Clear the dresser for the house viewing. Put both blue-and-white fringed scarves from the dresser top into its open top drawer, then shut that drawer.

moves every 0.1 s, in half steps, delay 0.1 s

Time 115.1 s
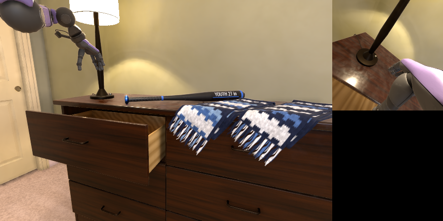C511 R403492477500600500543500590093t515490622i521603619m504605623r487605619l472601598e399458383

hold
R500504500
R500516500e500516500
R500532500e500532500
R500546500e500546500
R500554500e502550495
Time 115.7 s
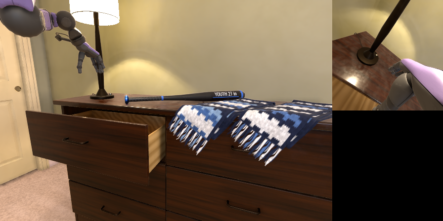C511 R402496477500600500543500590093t515490622i521603619m504605623r487605619l472601598e399461383

R502556499e502550495
R502550499e501548497
R501546502e500546500
R498544501e500546500
R500544500e500544500
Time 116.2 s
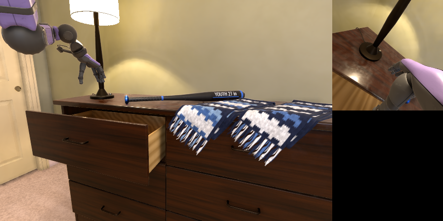C511 R403508477500600500543500590093t515490622i521603619m504605623r487605619l472601598e400473382

R500542500e500544500
R500544500e500544500
R500542500e498544501
R500534500e496540506
R500518500e497526508
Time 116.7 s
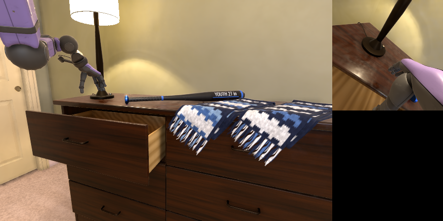C511 R403520477500600500543500590093t515490622i521603619m504605623r487605619l472601598e399484382

hold
hold
hold
hold
hold
R501504478507496501500t500506500i500495502m500494500r500494500l500496502
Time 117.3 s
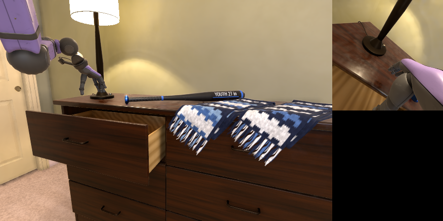C511 R403521477500600500543500590093t515490622i521603619m504605623r487605619l472601598e399487383

R504508453512492502500t500512500i500489503m500488500r500488500l500492504
R507514414516488502500t500511500m500488500r500489500
R508514399519486503500t500508501i500496501m500498500r500495500
R507516382516484502500t500502500m500498500l500502499
R508518380511482500500t500501500i500498501m500498500r500499500l501498501
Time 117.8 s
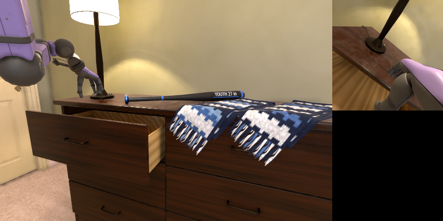C511 R404523464498600510537492593077t515502622i521593622m504594623r488594620l472594602e406496364

R508522386506482500500
R514532394499484498500
R519546416495490498500
R522556445490494498500
R527568467488500496500
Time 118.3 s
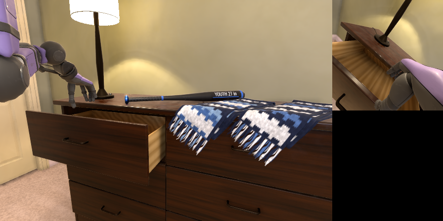C511 R407530437498599513524488596074t515503622i521591622m504592623r488593620l472592603e421499330

R529572481486504497500
R526572485487508499500
R520566476487510501500
R503544455492508501500
R484520437496506502500
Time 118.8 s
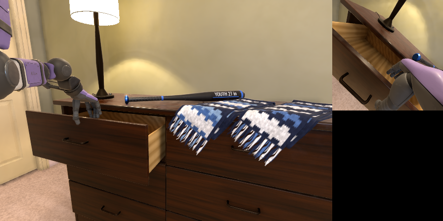C511 R413547430500600502528499596074t515503622i521591622m504592623r488593620l472592603e422498323

R472504429
R468502424
R469504422497496499500i500489503
R476504437499494498500i500487503
R485504463i500486503m500498500
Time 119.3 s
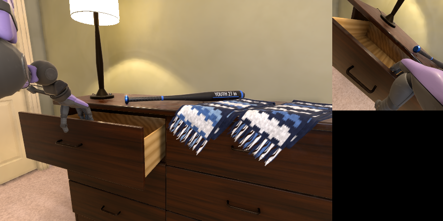C511 R409549415499600500530500595079t515503622i521600620m504593623r488593620l472592603e433496317

R491504480i500485503m500499500
R495504489497498499500i500484503
Ri500483503
Ri500482503
Ri500483503
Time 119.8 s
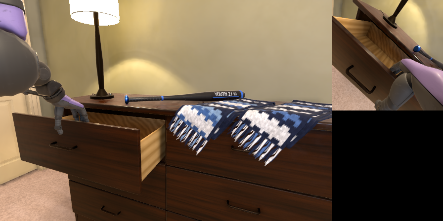C511 R407549411500600501528499596076t515503622i521597621m504592623r488593620l472592603e437495317

Ri500483502
hold
hold
R504474494504500505500
R512442497509502511500i500489501
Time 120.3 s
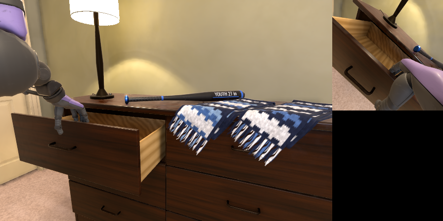C511 R407549411500600501528500596073t515503622i521590623m504592623r488593620l472592603e437495317

R529412503515508515500
R545404514517514515500t500496500i499497501m500504500r500503500l500503499
R569414521517522510500t500493500i500513499m500507500r500507500l499506497
R590432523514530507500i500517498
R605448523512536504500
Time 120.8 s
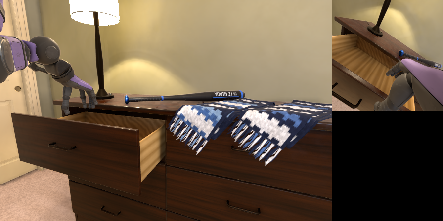C511 R418529414490599513540492591079t515499622i521589623m504597623r488598620l472596601e434493308

R608454524512536502500i500506499
R610460525512534497500
R611464523510534498500
R611466523509532496500i500501500
R611468523508528494500
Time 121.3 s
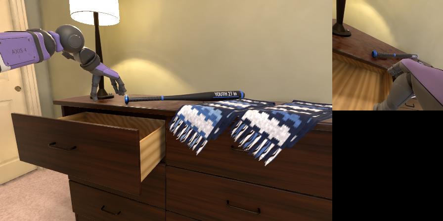C511 R445518420495597525565485575087t515496622i521598621m504599623r488600620l471598600e417495310

R613472520506524493500
R614474519505524491500
R615476521503522492500
R614478519501518491500
R616480518499516492500
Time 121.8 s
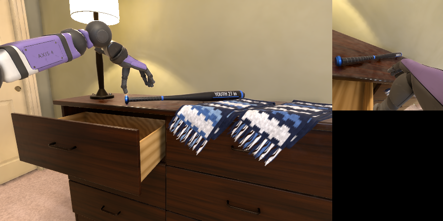C511 R473511426505596529577478559087t515496622i521598621m504599623r488600620l471598600e412499327

R616482518497514493500
R616486518495510493500
R618488518493508494500
R617492516491508495500
R618492518490506498500
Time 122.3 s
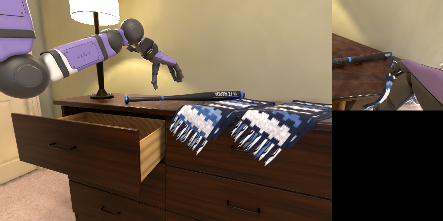C511 R502507431513596524582476553087t515496622i521598621m504599623r488600620l471598600e422500346

R617494516488504498500
R619496515487504501500
R617498516484502504500
R617502514483500507500
R600502510485500506500
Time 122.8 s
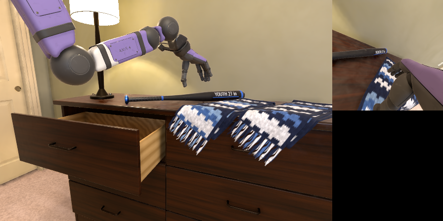C511 R529507434513598514583482552087t515496622i521598621m504599623r488600620l471598600e442494363

R575502508489500505500
R539502505493500503500
R516500502
hold
hold
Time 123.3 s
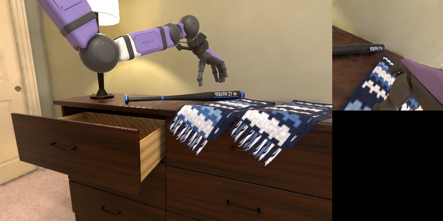C511 R545507436508600505584490554087t515496622i521598621m504599623r488600620l471598600e455486370

hold
R515520500499500503500
R532540499496500506500
R548556495493502509500
R549560497494502511500
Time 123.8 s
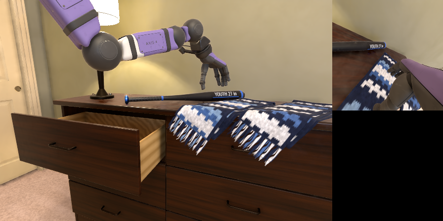C511 R548511436507600504584492554087t515496622i521598621m504599623r488600620l471598600e457485370

R540558496495502509500
R527552497496500506500
R513548499498500505500
R509544501
R506540500
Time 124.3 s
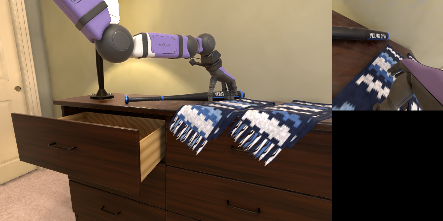C511 R556526435499600499585501553087t515496622i521598621m504599623r488600620l471598600e465479372

R503538501
R500524500
hold
hold
hold
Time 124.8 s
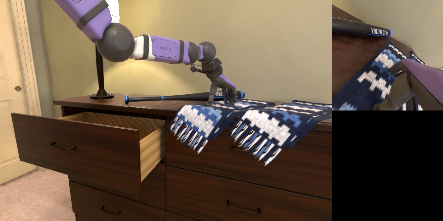C511 R557531435499600499585501553088t515496622i521598621m504599623r488600620l471598600e466479372

Rt500500499
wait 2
R500508500m500501500
R500514500
Rt501500501
Ri500501500m500502500
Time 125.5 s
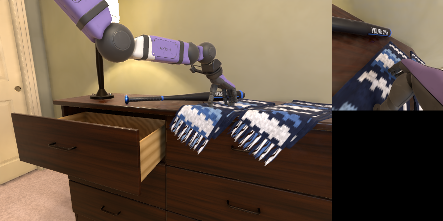C511 R557532435499600500585501553088t515495621i521598621m504599623r488600620l471598600e466479372

hold
Rm501503500
Rm501504500
Ri500501500
Ri500501500
Ri500501500m500504500
Rt500505500i500496501m500496500r500496500l501496502
R500506500
Rt500505500m500496500r500496500
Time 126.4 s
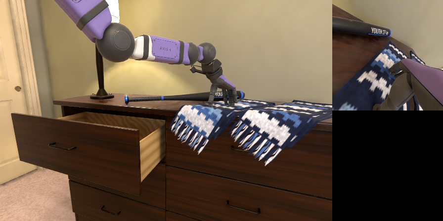C511 R557532435500600500585501553087t515496622i521597621m504598623r488598620l472596601e466479372

R500506500t500505500i500497501m500495500r500496500l500496502
Rt500505500m500495500r500496500l500496502
Rt500505500i500497501m500494500r500496500l500496502
Rt500505500i500496501r500496500l500496502
Rt500505500i500495501m500494500r500496500l500496501
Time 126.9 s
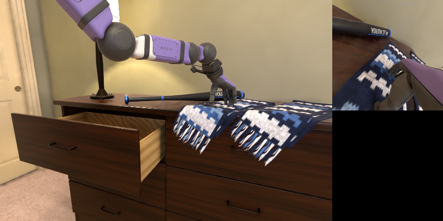C511 R557532436499600500585501553079t515500622i521594622m504594623r488592620l472590604e466478373

Rt500505500i500495501r500496500l500496501
Rt500505500i500495501m500494500r500496500
Ri500495500r500496500l500501500
Rt500505500i500495500m500495500r500496500l500501500
Rt500505500i500494500m500495500r500496500
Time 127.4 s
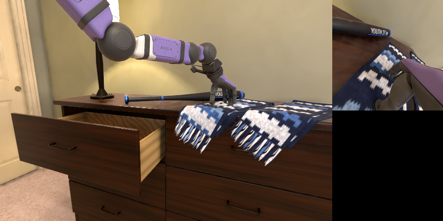C511 R557532436499600500585501553069t515504622i521589623m504589622r488586620l472587605e466478373

Rt500505500i500492500m500495500r500496500l500497501
Rt500505500i500491500m500495500r500495500l500496501
Rt500505500i500491500m500495500r500495500l500496501
Rt501505500i500492500m500495500r500495500l500496501
Rt501506500i500493501m500495501r500495500
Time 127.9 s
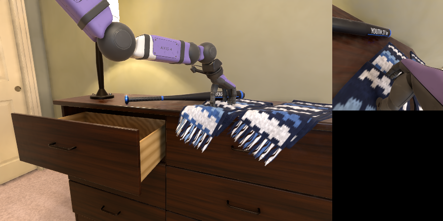C511 R557532436499600500585501553058t514508622i521580623m504583622r488579620l472582606e466478373

Rt501506500r500495500l500497501
Rt500506500i500495500m500495500r500494500l500496501
Rt500506500i500489500m500494500r500494500l500495501
Rt500506500i500489500m500494500r500494500l500495501
Rt500507500i500489500m500495500r500494500l500494500
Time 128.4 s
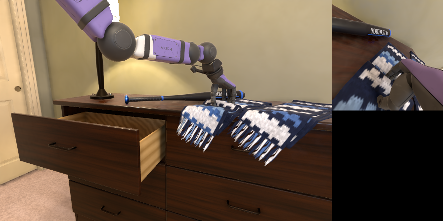C511 R557532436499600500585501553046t515513622i521572624m504576623r488571620l472576607e466478373

Rt500507500i500489499m500494500r500494500
R497506497t500507500i500491499r500494500l500495500
Rt501508499m500495500r500494500l500493500
R497506497t501509499i500495499m500494500r500494500
Rt500509499i500495499m500495500r500493499l501494500
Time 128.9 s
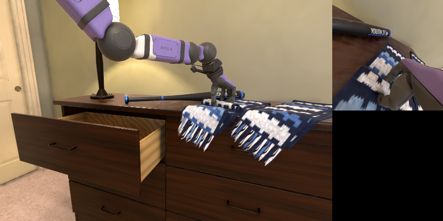C511 R557532436499600500585501553034t515516623i521561622m504569623r488562620l472567608e467478373

R497504497t500503500i500495499m500494500r500493499l501496500
Ri500495499m500494500r500494499l500496500
R497504497i500495499m500494500r500494500l500496500
R497504499i500495499m500493499r500495500l500496500
R497502499i500495499m500493499r500494500l500496500
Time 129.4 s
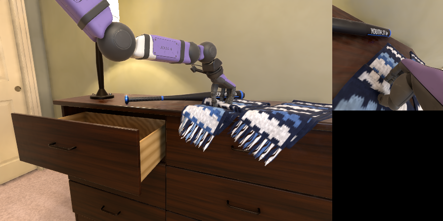C511 R557531436499600500585501553028t514517623i521557622m504563624r487554620l472560608e466478372

Ri500495499m500493499r500494499l500495499
Rt501504499i500495499m500494500l500495499
Ri500495499m500494500
Ri500495498m500494499l500499500
Ri500495498m500493499l500501500
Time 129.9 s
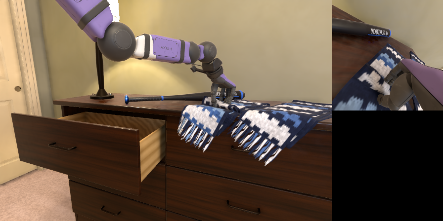C511 R557531436499600499585501553024t515515623i522554621m504555624r487549620l472553607e467478373

Rt500509499i499499500m500496499l500497499
Rt502523496i499493498m501495498
Rt503536489i498486494m501492495
Rt505543483i498479490m501487493
Rt504541483
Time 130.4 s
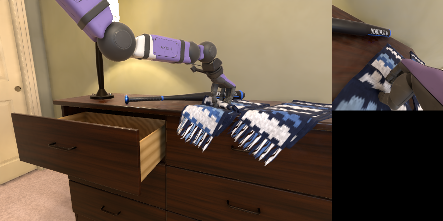C511 R557531436499600499585501553017t515521622i521553621m504553624r487550620l472551606e467478373

Rt504538484
Rt503536484i498480490m503487495
hold
Rt503536483m502486494
Rt502538482
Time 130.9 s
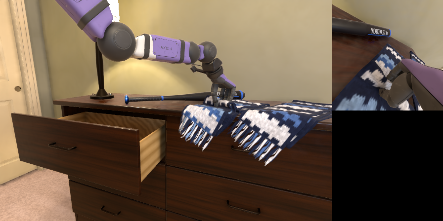C511 R557531435499600499585501553007t518528622i522551620m506550624r487549620l472550606e467478373

hold
R499500498
Rt502539482
hold
hold
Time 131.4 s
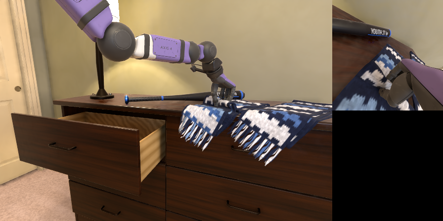C511 R557531435499600499585501553007t518529622i522551620m505550624r487549620l472550606e466478372

hold
hold
hold
R500496500
R497472499
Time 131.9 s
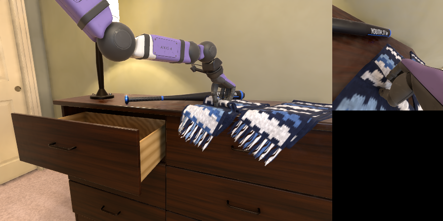C511 R557531435499600499585501553007t518529622i522552620m505550624r487549620l472550606e466478372

R496444500503500497500
R490420498508498492500t502538481
R484410494512498486500
R475406487516496480500
R463410485519494477500
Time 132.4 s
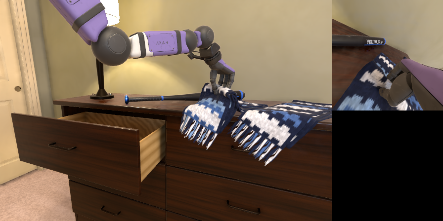C511 R555515435505600505584493554007t518529622i522552620m505551625r487549620l472550606e464481370

R455414482521492474500m501486492
R450418480525490472500
R445418478526488474500
R444416476526486474500
R442408476524484475500
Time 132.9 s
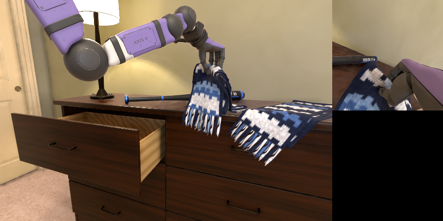C511 R544493430526593525575464556006t518530622i522552620m503550624r487549620l472550606e452491359

R440406475524482475500
R440404475520480476500
R441410477518480475500
R448422480513482479500
R459442485508486484500
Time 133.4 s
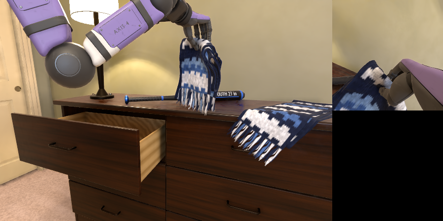C511 R529470425540580545555440558006t519531622i522553621m503551624r487549620l472550606e447494350

R479464491
R495486498501496497500
hold
hold
hold
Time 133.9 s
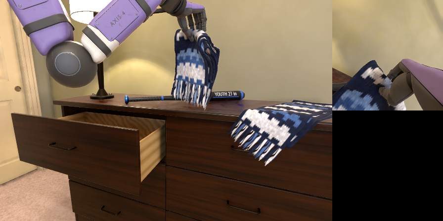C511 R525464423541577549549436559006t519531622i522553621m503550624r487549620l472550606e448494349

hold
hold
R500498500
hold
hold
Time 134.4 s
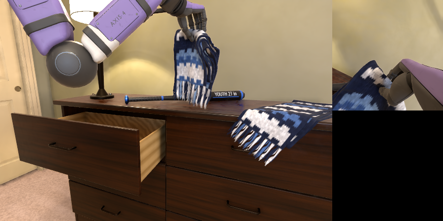C511 R526464424541577549549436559006t519531622i522553621m503550624r487549620l472550606e449494349

hold
hold
hold
hold
hold
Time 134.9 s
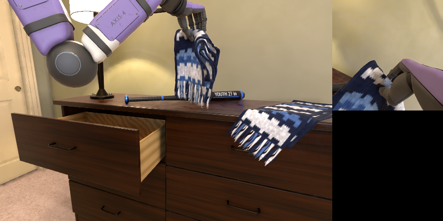C511 R526464424541577549549436559006t519531622i522553621m503550624r487549620l472550606e449494349

hold
hold
hold
R472502510507500497500
R441504518512498497500
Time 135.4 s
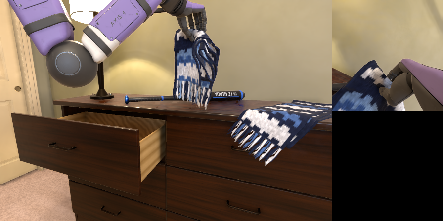C511 R526464424541577549549436559006t519531622i522553621m503550624r487549620l472550606e449494349

R407512526517496499500
R399508529519496499500
R389512531517494499500
R388510532515492500500
R389510531513490499500
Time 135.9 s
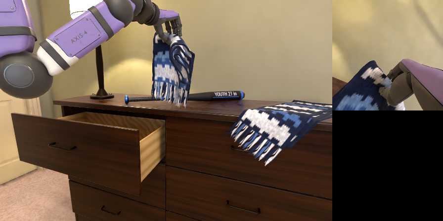C511 R502466431539569561547428552006t519531621i522553621m503551624r487549620l472550606e425499344

R388510532509490501500
R389512529506488500500
R391510530506486500500
R391512529506484498500
R391510529503484497500
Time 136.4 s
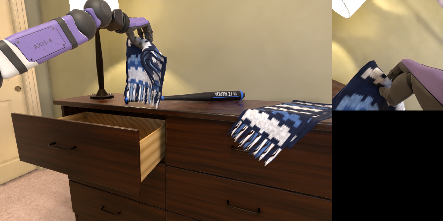C511 R474468438532565569541425552006t519531621i522553621m503551624r487549620l472550606e409499330

R392512526501484497500
R393510525501482497500
R395510524500482496500
R395510524498482494500
R395512523498484494500
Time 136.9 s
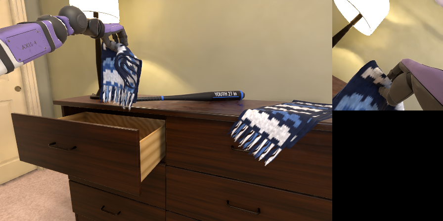C511 R447471445524564573531424557005t520531621i522553621m503550624r487549620l472550606e413498319

R394512521498484494500
R392514517496484495500
R390514516494486496500
R385518516493488499500
R385524516491490499500
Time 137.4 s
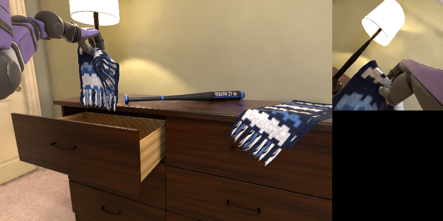C511 R423474449518565573521425562005t521531622i522553621m503550624r487549619l472550606e423499324

R391538515487492499500
R399550517482496499500
R411566516477498501500
R424580515473498503500
R446596512469498504500
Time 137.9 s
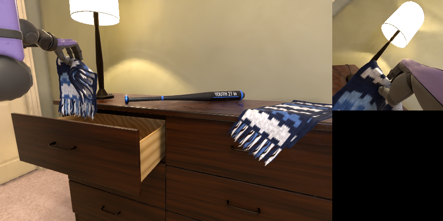C511 R396485452515574566517433572005t521531622i522553621m503549624r487548619l472550606e417500340

R463604511469498504500
R482610510468500507500
R495612509469500509500
R501614508467502509500
R503614507467504509500
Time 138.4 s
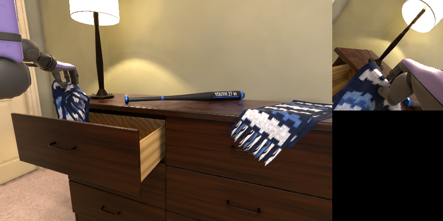C511 R388515454510590542519457588005t521530622i522551620m503548623r487548619l472550606e412500344

R501610508467506509500
R503606507471506508500
R503598507473504507500t500539481
R503592507477502507500
R502588510477502507500t500539480
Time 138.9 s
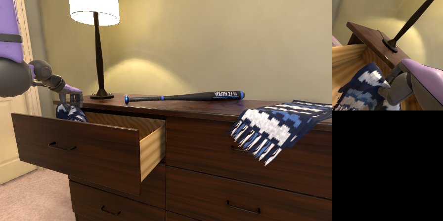C511 R388542455506598517526482595005t521529623i522550620m503548623r487548619l472550606e410499348

R503590507477502507500
R504588509477502507500
R503586507477502507500
R503578507479504507500m502489494
R502564506482504508500t500539481l501498500
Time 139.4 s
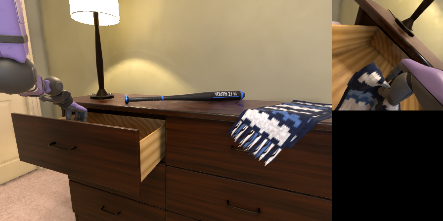C511 R389564456500600498528502596005t521529623i522550620m503548623r487548619l472550606e409498355

R502538504487504505500t498531487i498489495m501497497r500505501l500502501
Rt496513496i499505501m500510500r500514501l498512502
Rt494499499i500514503m500518500r500516500l499516502
Rt494497499i499516502m500515499l500514501
Rt495495499i499513501m500512498r500507499l501506500
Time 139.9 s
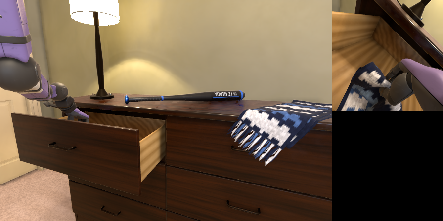C511 R389571456497599490530510595017t517530622i522561622m504563624r487562620l471563608e407497359

Rm500505499r500505500l502503500
Rt499499500i500501500m500501500l501504500
Rt501500500i500497500m500498500
Rl500503500
Rt501501500m500499500l500501500
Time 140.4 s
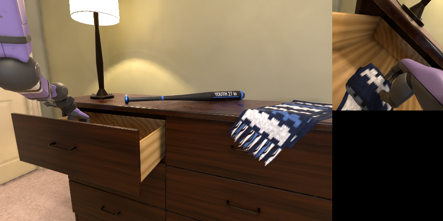C511 R389571456497599490530510595027t514526622i521569623m504569622r487568620l473570608e407497359

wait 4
R498502501
hold
hold
hold
R501468497506496498500t500495500i500505500m500504500r500505500l500504500
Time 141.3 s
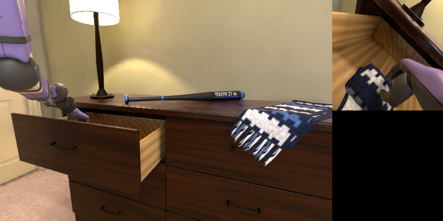C511 R389571457497599490530510595026t515527622i521568623m504568622r487568620l473571608e407497360

R501436493513494495500
R504406488517492493500
R505394487516492491500i500501500
R512386488517494495500l500501500
R521388487516498497500t500496500i500504500m500505500r500504500l500505499
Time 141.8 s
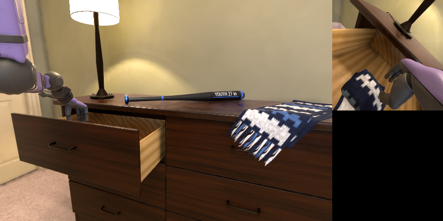C511 R390555455501600500525499597035t515523622i521573623m504572622r487573620l473574608e409499353

R544398481516502502500t500487500i500513500m500513500r500512500l500511498
R564408482517504504500t501482501i500520499m500519501r500517500l500515496
R591430479515508505500t501481500i500521497m500521500r500521500l500516495
R604446480512512504500t500485500i500513498l500510496
R610454482512516504500l499508497
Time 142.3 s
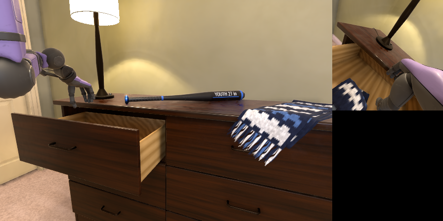C511 R402530452500599515527486595072t515505622i521592622m504592623r487591620l473590604e414500345

R609458480512518502500
R611462480511520500500
R609464480509520501500
R611468481508520499500
R611470481507522497500
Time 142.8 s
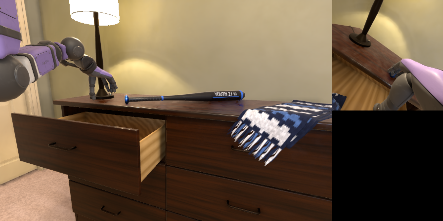C511 R429520448501597524541478588087t515497622i521598621m504599623r487599620l472598600e417500335

R611472481507522497500
R611474481506522498500
R613478481505522496500
R614478482504524494500
R613482481502522495500
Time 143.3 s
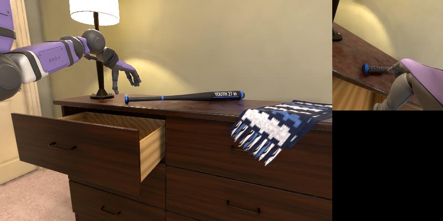C511 R454513444506596528555474579087t515497622i521598621m504599623r487599620l472598600e416500334

R613484481500522496500
R615488480500520496500
R614492482500520496500
R615494480498518496500
R616494482497516497500
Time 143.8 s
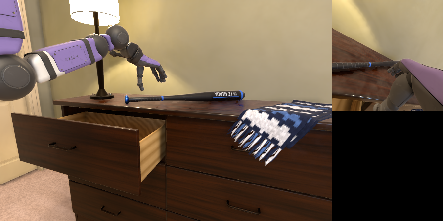C511 R486509439516595527569470566087t515496622i521598621m504599623r487599620l472598600e418500342

R618496481496516500500
R616498482496514500500
R616500482496512500500
R615500480494512500500
R616500482492510501500
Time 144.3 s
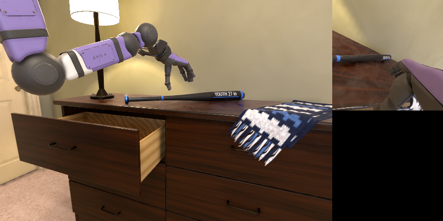C511 R515509434519596521576472558087t515496622i521598621m504599623r487599620l472598600e429498352

R617498484493508503500
R618498481492508506500
R618498481490506506500
R617498484489504509500
R614498482489504511500
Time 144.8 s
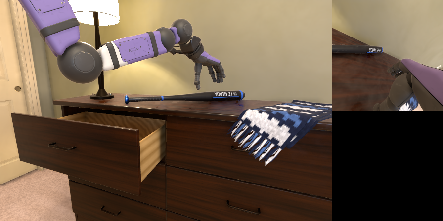C511 R544509430517598513581479554087t515496622i521598621m504599623r487599620l472598600e450491361

R595498484492502512500
R569500488493500509500
R536500493496500506500
hold
hold
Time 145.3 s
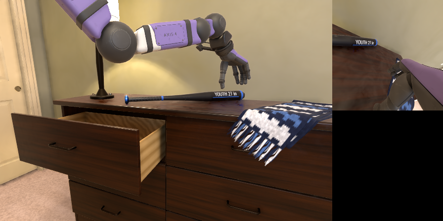C511 R565508426508600506583490554087t515496622i521598621m504599623r487599620l472598600e469479366

hold
R500500500
B500497500
B500486500
B500471500
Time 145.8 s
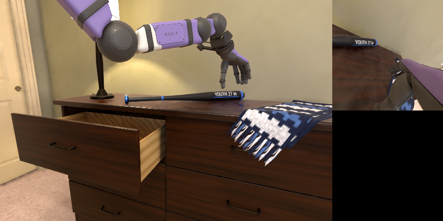C511 R565508426508600506583490554087t515496622i521598621m504599623r487599620l472598600e469479366

B500456500
B500445500
B500437500
B500434500
B500436500
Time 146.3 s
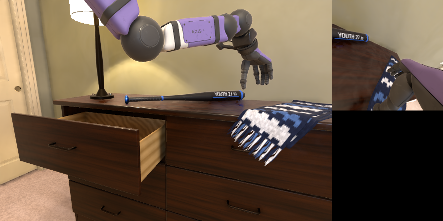C511 R584509417508599506583490554087t515496622i521598621m504599623r487599620l472598600e489479356

B500443500
B500454500
B500468500
B500484500
hold
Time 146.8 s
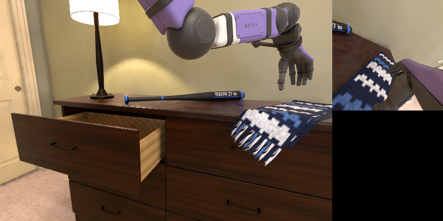C511 R609508405508599506583490554087t515496622i521598621m504599623r487599620l472598600e513479345

hold
hold
hold
hold
R510518513499500503500
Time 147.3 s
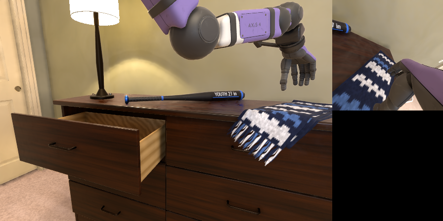C511 R609508405508600506583490554087t515496622i521598621m504599623r487599620l472598600e513479345

R521538528498502505500
R529552538497504508500
R529556538497504508500
R524556531494502507500
R519552525493502505500
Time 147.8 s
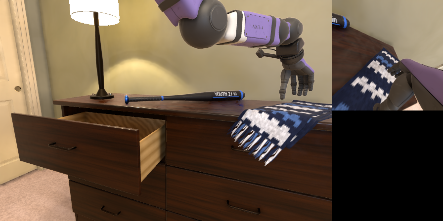C511 R614519412503600503585496553087t515496622i521598621m504599623r487599620l472598600e519473350

R511550515495502504500
R506548508t500503500i500496501m500495500r500497500l500497501
R503542503499500503500t500504500m500494500r500496500l500496502
R500536500497500503500t500505500i500496501l500498501
R503518501t500504500i500497501m500495500r500497500
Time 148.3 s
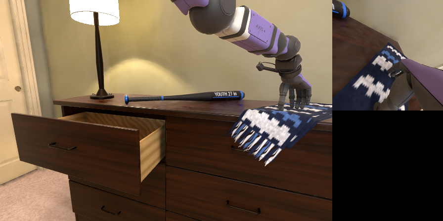C511 R616531415499600500585501552080t515499622i521595622m504594623r487596620l472595602e524464355

R500508500t500504500i500497501m500494500r500496500l501497501
Rt500505500i500496501m500494500
R497506497t500505500i500495501r500496500
Rt500505500m500495500r500497500
Rt500505500i500495500m500495500r500496500l500501500
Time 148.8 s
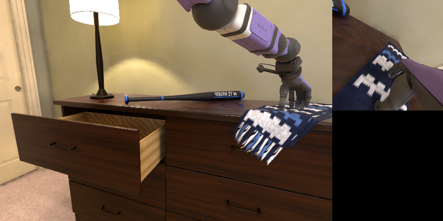C511 R617532415499600499585501552073t515502622i521590623m504589622r487590620l472592603e526462356

Rt500505500i500495500m500495500r500496500
Rt500505500i500495500m500495500l499500500
Rt500505500i500493500m500495500r500496500l500497501
Rt500505500i500492500m500495500r500496500
Rt500505500i500493500m500495500r500496500l500499500
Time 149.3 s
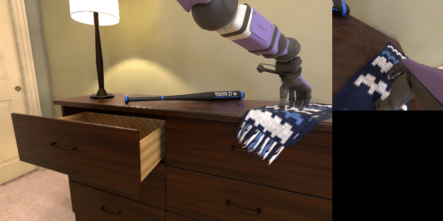C511 R617532415499600499585501552063t515506622i521584623m504584623r487585620l472591603e525462356

Rt500505500i500493500m500495500r500496500
Rt500505500i500493500m500496500r500495500l500501500
Rt500505500m500495500r500495500l500503499
Rt500506500i500495500r500495500l500501500
Rt501506500i500495500m500496500r500494500l500498501
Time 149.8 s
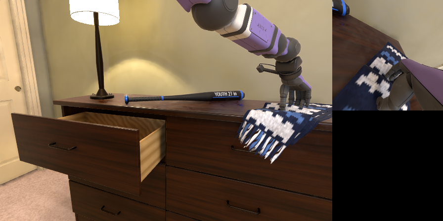C511 R617532415499600499585501552052t514510622i521577623m504578623r487578620l472592603e525462356

Rt501506500m500496500r500494500l500496501
Rt501506500i500496500m500496500r500494500l500496501
Rt500506500i500496500m500496500r500494500
Rt500506499i500495500m500496500r500494500l500502500
Rt500506499i500495500m500496500r500493500
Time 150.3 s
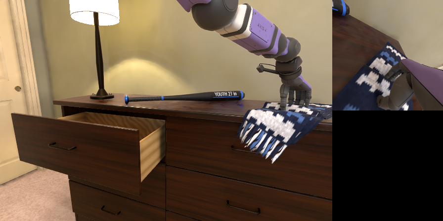C511 R617532415499600499585501552045t515513622i521573623m504574623r487569620l472588604e526462356

Rt501506500i500494500m500496500r500493499l500501500
Rt501506500i500494500m500496500r500493499l500497501
Ri500493499m500495500r500494500l500496501
Rt501507500i500491499r500495500l501496501
R497504497m500495500r500495500
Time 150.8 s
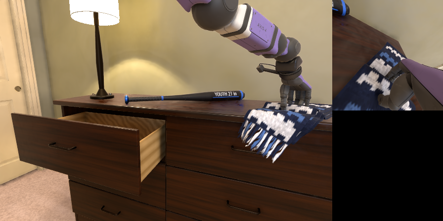C511 R617532415499600499585501552036t515516622i521566623m504568623r487559620l472587605e526462356

Rt500503499m500495500r500494500l500501500
R497504499i500496499m500495500r500494500l500501500
R497504499i500495499m500495500r500493499l500499500
Ri500497499m500494500r500493499l500497501
R497502497i500499500m500494500
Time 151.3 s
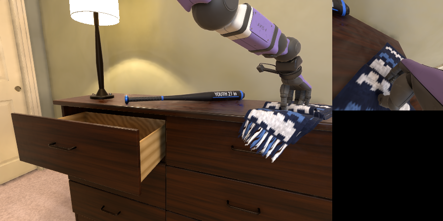C511 R617532415499600499585501552030t514516622i521559622m504563623r487552620l472585605e526462356

Rm500493499
R497502497i500501500m500493499l500496501
Ri500497499m500492499l500496501
R497502499i500496499l501495501
R497502499i500497499m501493499l501495501
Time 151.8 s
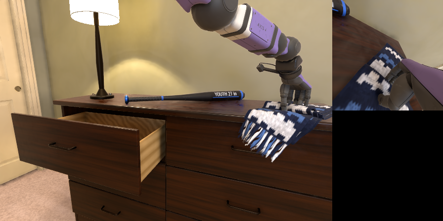C511 R617531415499600499585501552025t514516622i521557622m503556624r487549620l472580607e525463356

Ri500502501m501492499l500495501
Ri500499500l500495501
Ri500503501m500497499l500495500
Ri500496499m500498498l501495500
Ri500496499l500495500
Ri500495499l500494500
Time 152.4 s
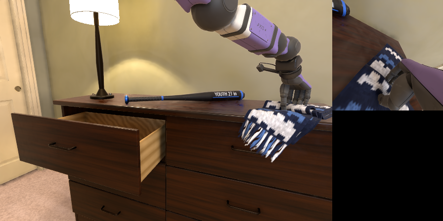C511 R616531415499600499585502552024t515516622i521557622m504553625r487548620l472572608e525463356

Ri500495499l500494500
Ri500495499l501494500
Rt501508500i500499500l501493500
Rt502522496i499493498m501493497l500487499
Rt503535489i498486494m501489495l500487498
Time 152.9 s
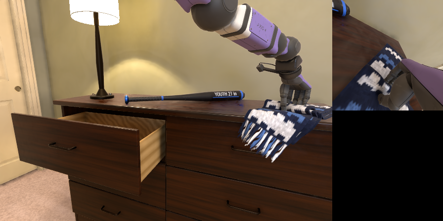C511 R616531415499600499585502552021t515516622i522551620m504553624r487548619l472563608e525463356

Rt504541483i498481491m501485493
Rt505540483i497483491m501485493
hold
R499500498t505540483i497483491
Rt505541482
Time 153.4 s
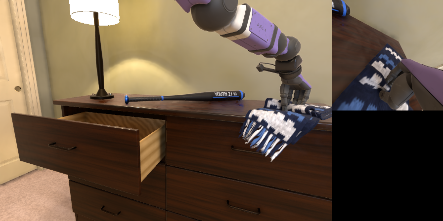C511 R616531415499600499585502552010t515524622i521548619m503551624r487549620l472550606e525463356

hold
hold
Rt505541481
hold
hold
hold
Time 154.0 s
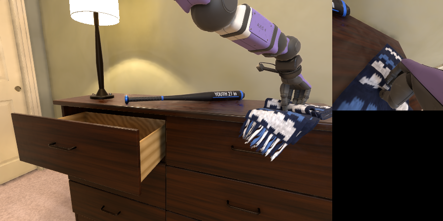C511 R616531415499600499585502552009t515525622i522549619m503551624r487550620l472550606e525463356

R500484500503500497500
R499462498504500494500
R494442496506500493500
R492426497509498490500
R487420495512498486500
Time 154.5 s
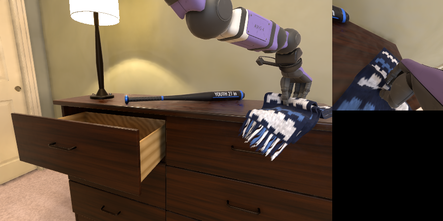C511 R616523415502600502585497552009t515526622i522549619m503551624r486550620l472550606e522467354

R478422490515496483500
R469424489517494480500
R463424485521492478500
R458424483522492475500
R455422480522490475500
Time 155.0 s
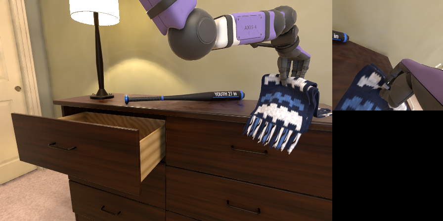C511 R609503412518597517580476554008t515527622i522550620m503551624r486550620l472550606e512480346

R448420479522488475500
R447416477522486475500i497481490
R442414476522484475500
R443412478520482476500
R443410478517480478500
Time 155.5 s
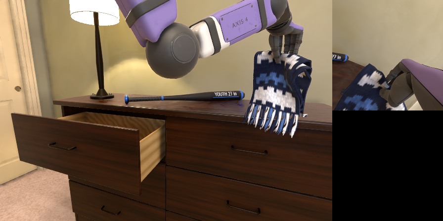C511 R597482407535586536566450556008t516528622i521551620m503552625r486550620l472549606e502489335

R446412479513480479500
R455426482510484483500
R466444486507488486500
R482468493t503537482
R495486498501496497500
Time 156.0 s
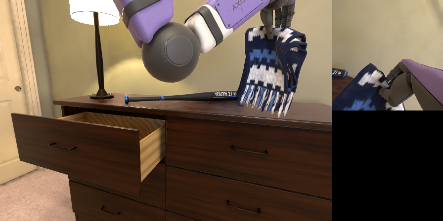C511 R585464403542577549550436558008t517529622i521552620m503552625r486550620l472549606e501490329

hold
hold
hold
hold
hold
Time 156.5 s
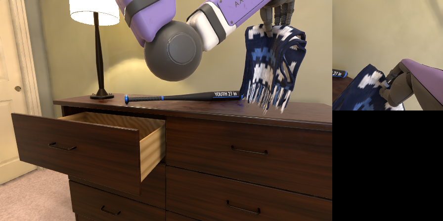C511 R585464403541577549549436559008t517529622i521552620m503552625r486550620l472549606e502490329

hold
hold
hold
hold
hold
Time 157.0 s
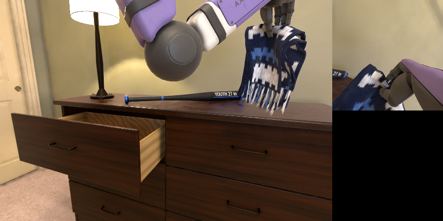C511 R585464403541577549549436559008t517529622i521552620m503552625r486550620l472549606e502490329

hold
hold
R467502505507502495500
R436504512512502493500
R399510518515502494500
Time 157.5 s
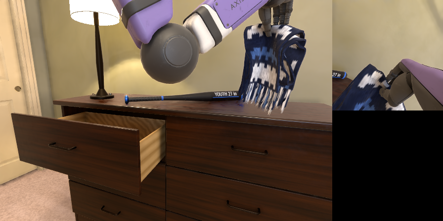C511 R582463404543575551549433557008t517529622i521552620m503552625r486550620l472549606e500491329

R392506522517502493500
R384508523515500494500
R381510522513498495500
R386508522512496497500
R384508523510494498500
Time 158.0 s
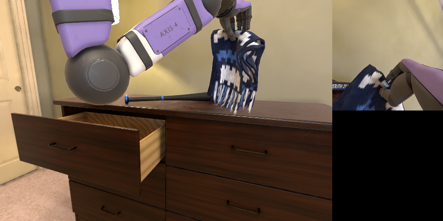C511 R557465409546567558546426549007t517529622i521552620m503552625r486550620l472549606e472499324

R386508522508492499500
R386508522506490498500
R386510522504488498500
R386510524502486499500
R386510524500484500500
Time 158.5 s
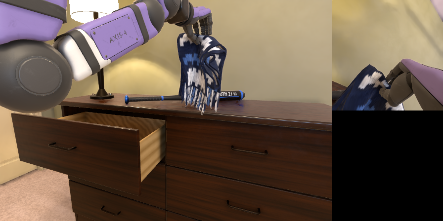C511 R528467414542563565541423548007t517530622i521552620m503552625r486550620l472549606e454499310

R386508524499482498500
R386510524499480498500
R386512524497480499500
R388512523497480497500
R388512523495480498500
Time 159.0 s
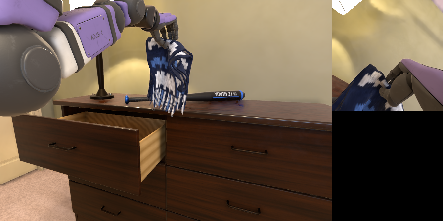C511 R497470420531564570532423556007t518530622i521552620m503552625r487550620l472549606e457498297

R388514523495480498500
R385516525495480498500
R385520525493482499500
R386526524491486499500
R391536524487488501500
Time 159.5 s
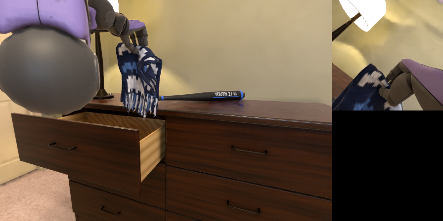C511 R469475426522567571521426563007t519530622i521552620m503551625r487549620l472549606e467498302

R397550524484490503500
R409566521478492505500
R422580520474494505500t501537482
R441594518471496503500
R459604517469496504500
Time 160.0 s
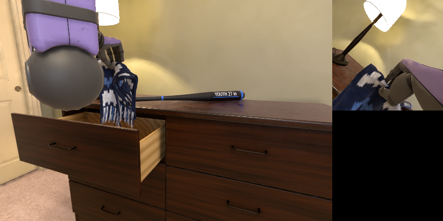C511 R445491431516578560518438576007t519529622i521551620m503551624r487548620l472549606e463500316

R479610511468498507500
R494614507467500509500
R500616506467502509500
R504616509468504511500t501538481
R502612510468506511500
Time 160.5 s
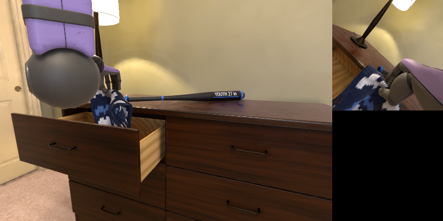C511 R441520432510592537521462590007t519528623i521550620m503550624r487548619l472549606e460500319

R501608508469506509500
R501600508473504507500
R503594507474502506500
R505590507477502507500
R503590507477502507500
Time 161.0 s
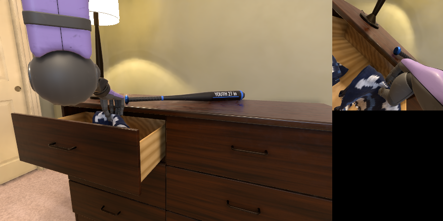C511 R442546433505599513526486595007t519528623i521550619m503549624r487548619l472549606e458500324

R503590507477502507500
R502588510477502507500
R504580509480504509500
R503566507480504509500t501538482i498482491m502488494
R502538504t500531487i499490495m501495496r500505501l499505501
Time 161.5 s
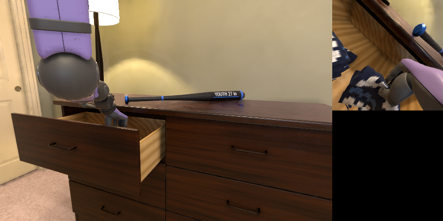C511 R442566435500600496529504596006t519528623i521549619m503549623r487548619l472549606e456499332

R501514502t497513495i500506501m500508499r500511501l498512502
Rt496500499i499514503m500519501r499517500l500516502
Rt496498499i499517503m501514500r500515499l501514501
Rt497496500i499514502m502512498r501510499
Ri499507501m501504499l501505500
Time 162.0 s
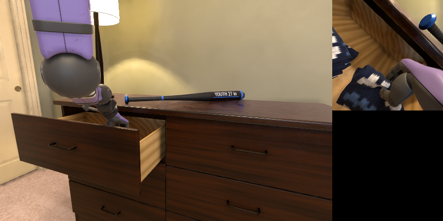C511 R442571435497600491530509595023t515528622i521566623m504566624r487566620l472567608e455498335

Rt500499500i500501500m500501499
Ri500498500
Rl500501500
Rm500499500
hold
hold
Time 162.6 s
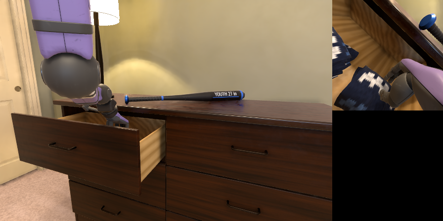C511 R442571435497600491530510595027t515526622i521568623m504568622r488568619l472571608e455498335

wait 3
R499470498506496498500
R498436494511492495500
R496406491517490493500
R495394489519490494500
R493386488522490495500
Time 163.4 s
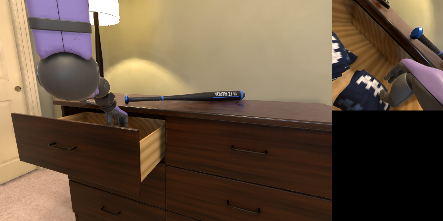C511 R442560434500600497526502597027t515526622i521568623m504568623r488568619l472571608e456499330

R491388478523492497500t500496500i500504499m500504500r500504500l500504500
R476402458522494501500t500491500i500509499m500510500r500510500l500508499
R462424436522494506500i500509500l500508499
R448456413519494509500i500505500r500505500
R444482404515494511500
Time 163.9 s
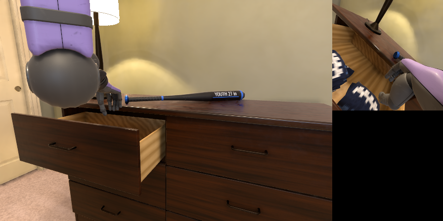C511 R437535427500599517519483597042t515519622i521576623m504576623r488577619l472578607e461500319

R438500400514492512500
R438508400514488512500
R439518402513484510500
R445532410510484509500
R454560432510490502500
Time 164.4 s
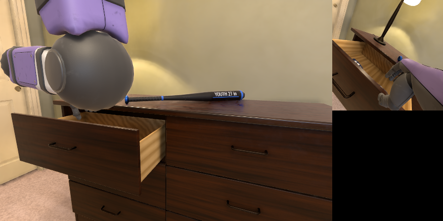C511 R424533405490595528514473595045t515518622i521577623m504578623r488578619l472580607e479498307

R468586455511496495500
R480598478512504488500
R494598496511508485500
R501588519509510481500
R513578536507510482500
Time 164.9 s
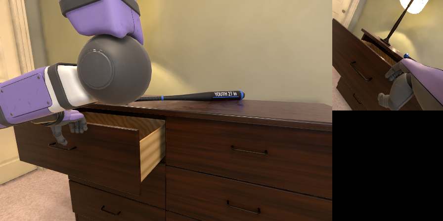C511 R416551393492592538510463592045t515518622i521577623m504578623r488578619l472580607e480498314

R522554558504510488500
R532530576501510493500
R537510589498508496500
R543504601
R544502601496502502500
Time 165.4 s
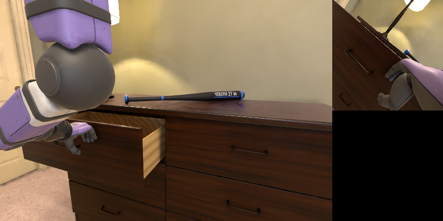C511 R421565407506590543513457589044t515518622i521577623m505576622r488577619l473579607e468500315

R543500597r500502500
R544500599498500501500m499504500
R544500601498498501500m498504501r499502500
R544498599500496500500
R543498597500494500500
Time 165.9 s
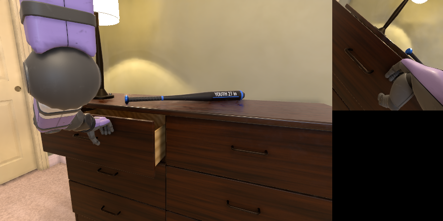C511 R430565429507590543513457589044t515517622i521577623m505577623r488577619l472579607e461500319

R541498593499494503500m499503500
R539496588499492503500m499503500r500503501l500502500
R532496571r500504501l500503499
R523496555
R519496544r500505500l499504499
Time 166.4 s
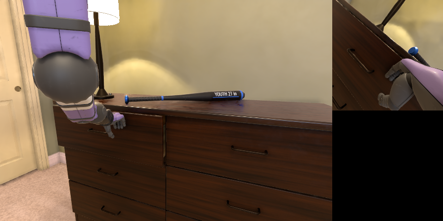C511 R438566447505590544508456589045t515517622i521577623m504578623r487576619l473578607e457499329

R516496539m499501499
R512496528r500505500l499505499
Rr500505500
Rm500501500r500505501
hold
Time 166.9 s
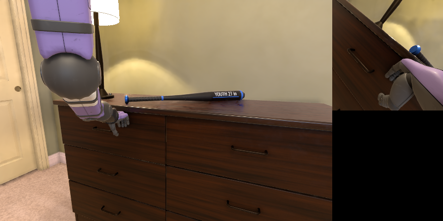C511 R441566454504590544508456589045t515517622i521577623m503578622r488577619l473579607e456498334

Rr499505501
Rl498505499
R504496514
R507496521r499506500
R508496525
Rl498505499
hold
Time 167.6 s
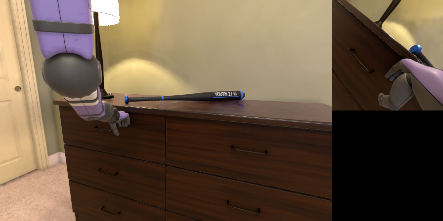C511 R442566456504590544509456589045t515517622i521577623m504578623r488577619l473579607e456498336

Rl497506499
Rm501500500r499507500
hold
R502492510t500496500i500505500m501505500r499512500l497511497
R495484493500498500500t500488500i500512500m500515500r499518499l496518494
R487474473i500512500r499520499l496518494
R476462447501500497500t500492500m500507500r499521498l497517493
R470460428r500514498l500508496
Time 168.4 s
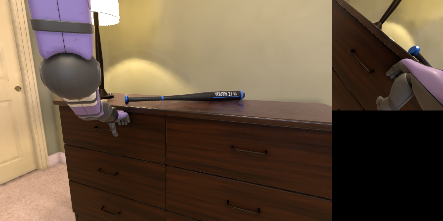C511 R441565454504590544509456589062t515510622i521586623m504588623r487586619l471587605e456499333

R464462415m500499500r501499500l502497501
R469462420498498501500r501491502
R473466435r500490502
R480476452499498503500r500494501l501496502
R490488476l501496502
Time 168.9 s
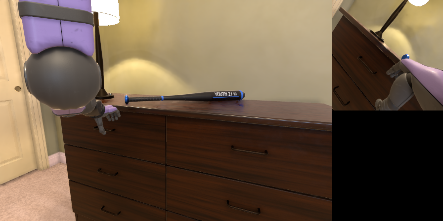C511 R434555437505590544509456589071t515505622i521590623m504591623r487595619l471594602e462500317

R496496491
Rl500499500
hold
hold
hold
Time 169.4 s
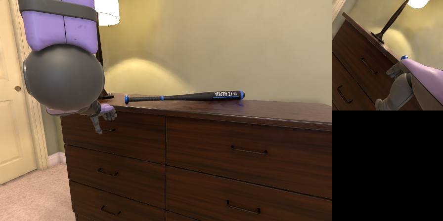C511 R432553432504590543508456590071t515505622i521590623m504591623r487591620l472591604e464500314

hold
hold
hold
hold
hold
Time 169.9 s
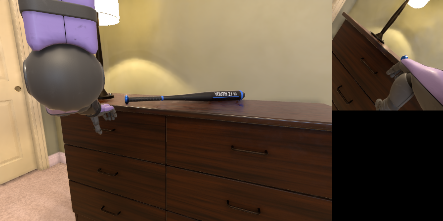C511 R432553432504590543508456590071t515505622i521590623m504591623r487591620l472591604e464500314

done
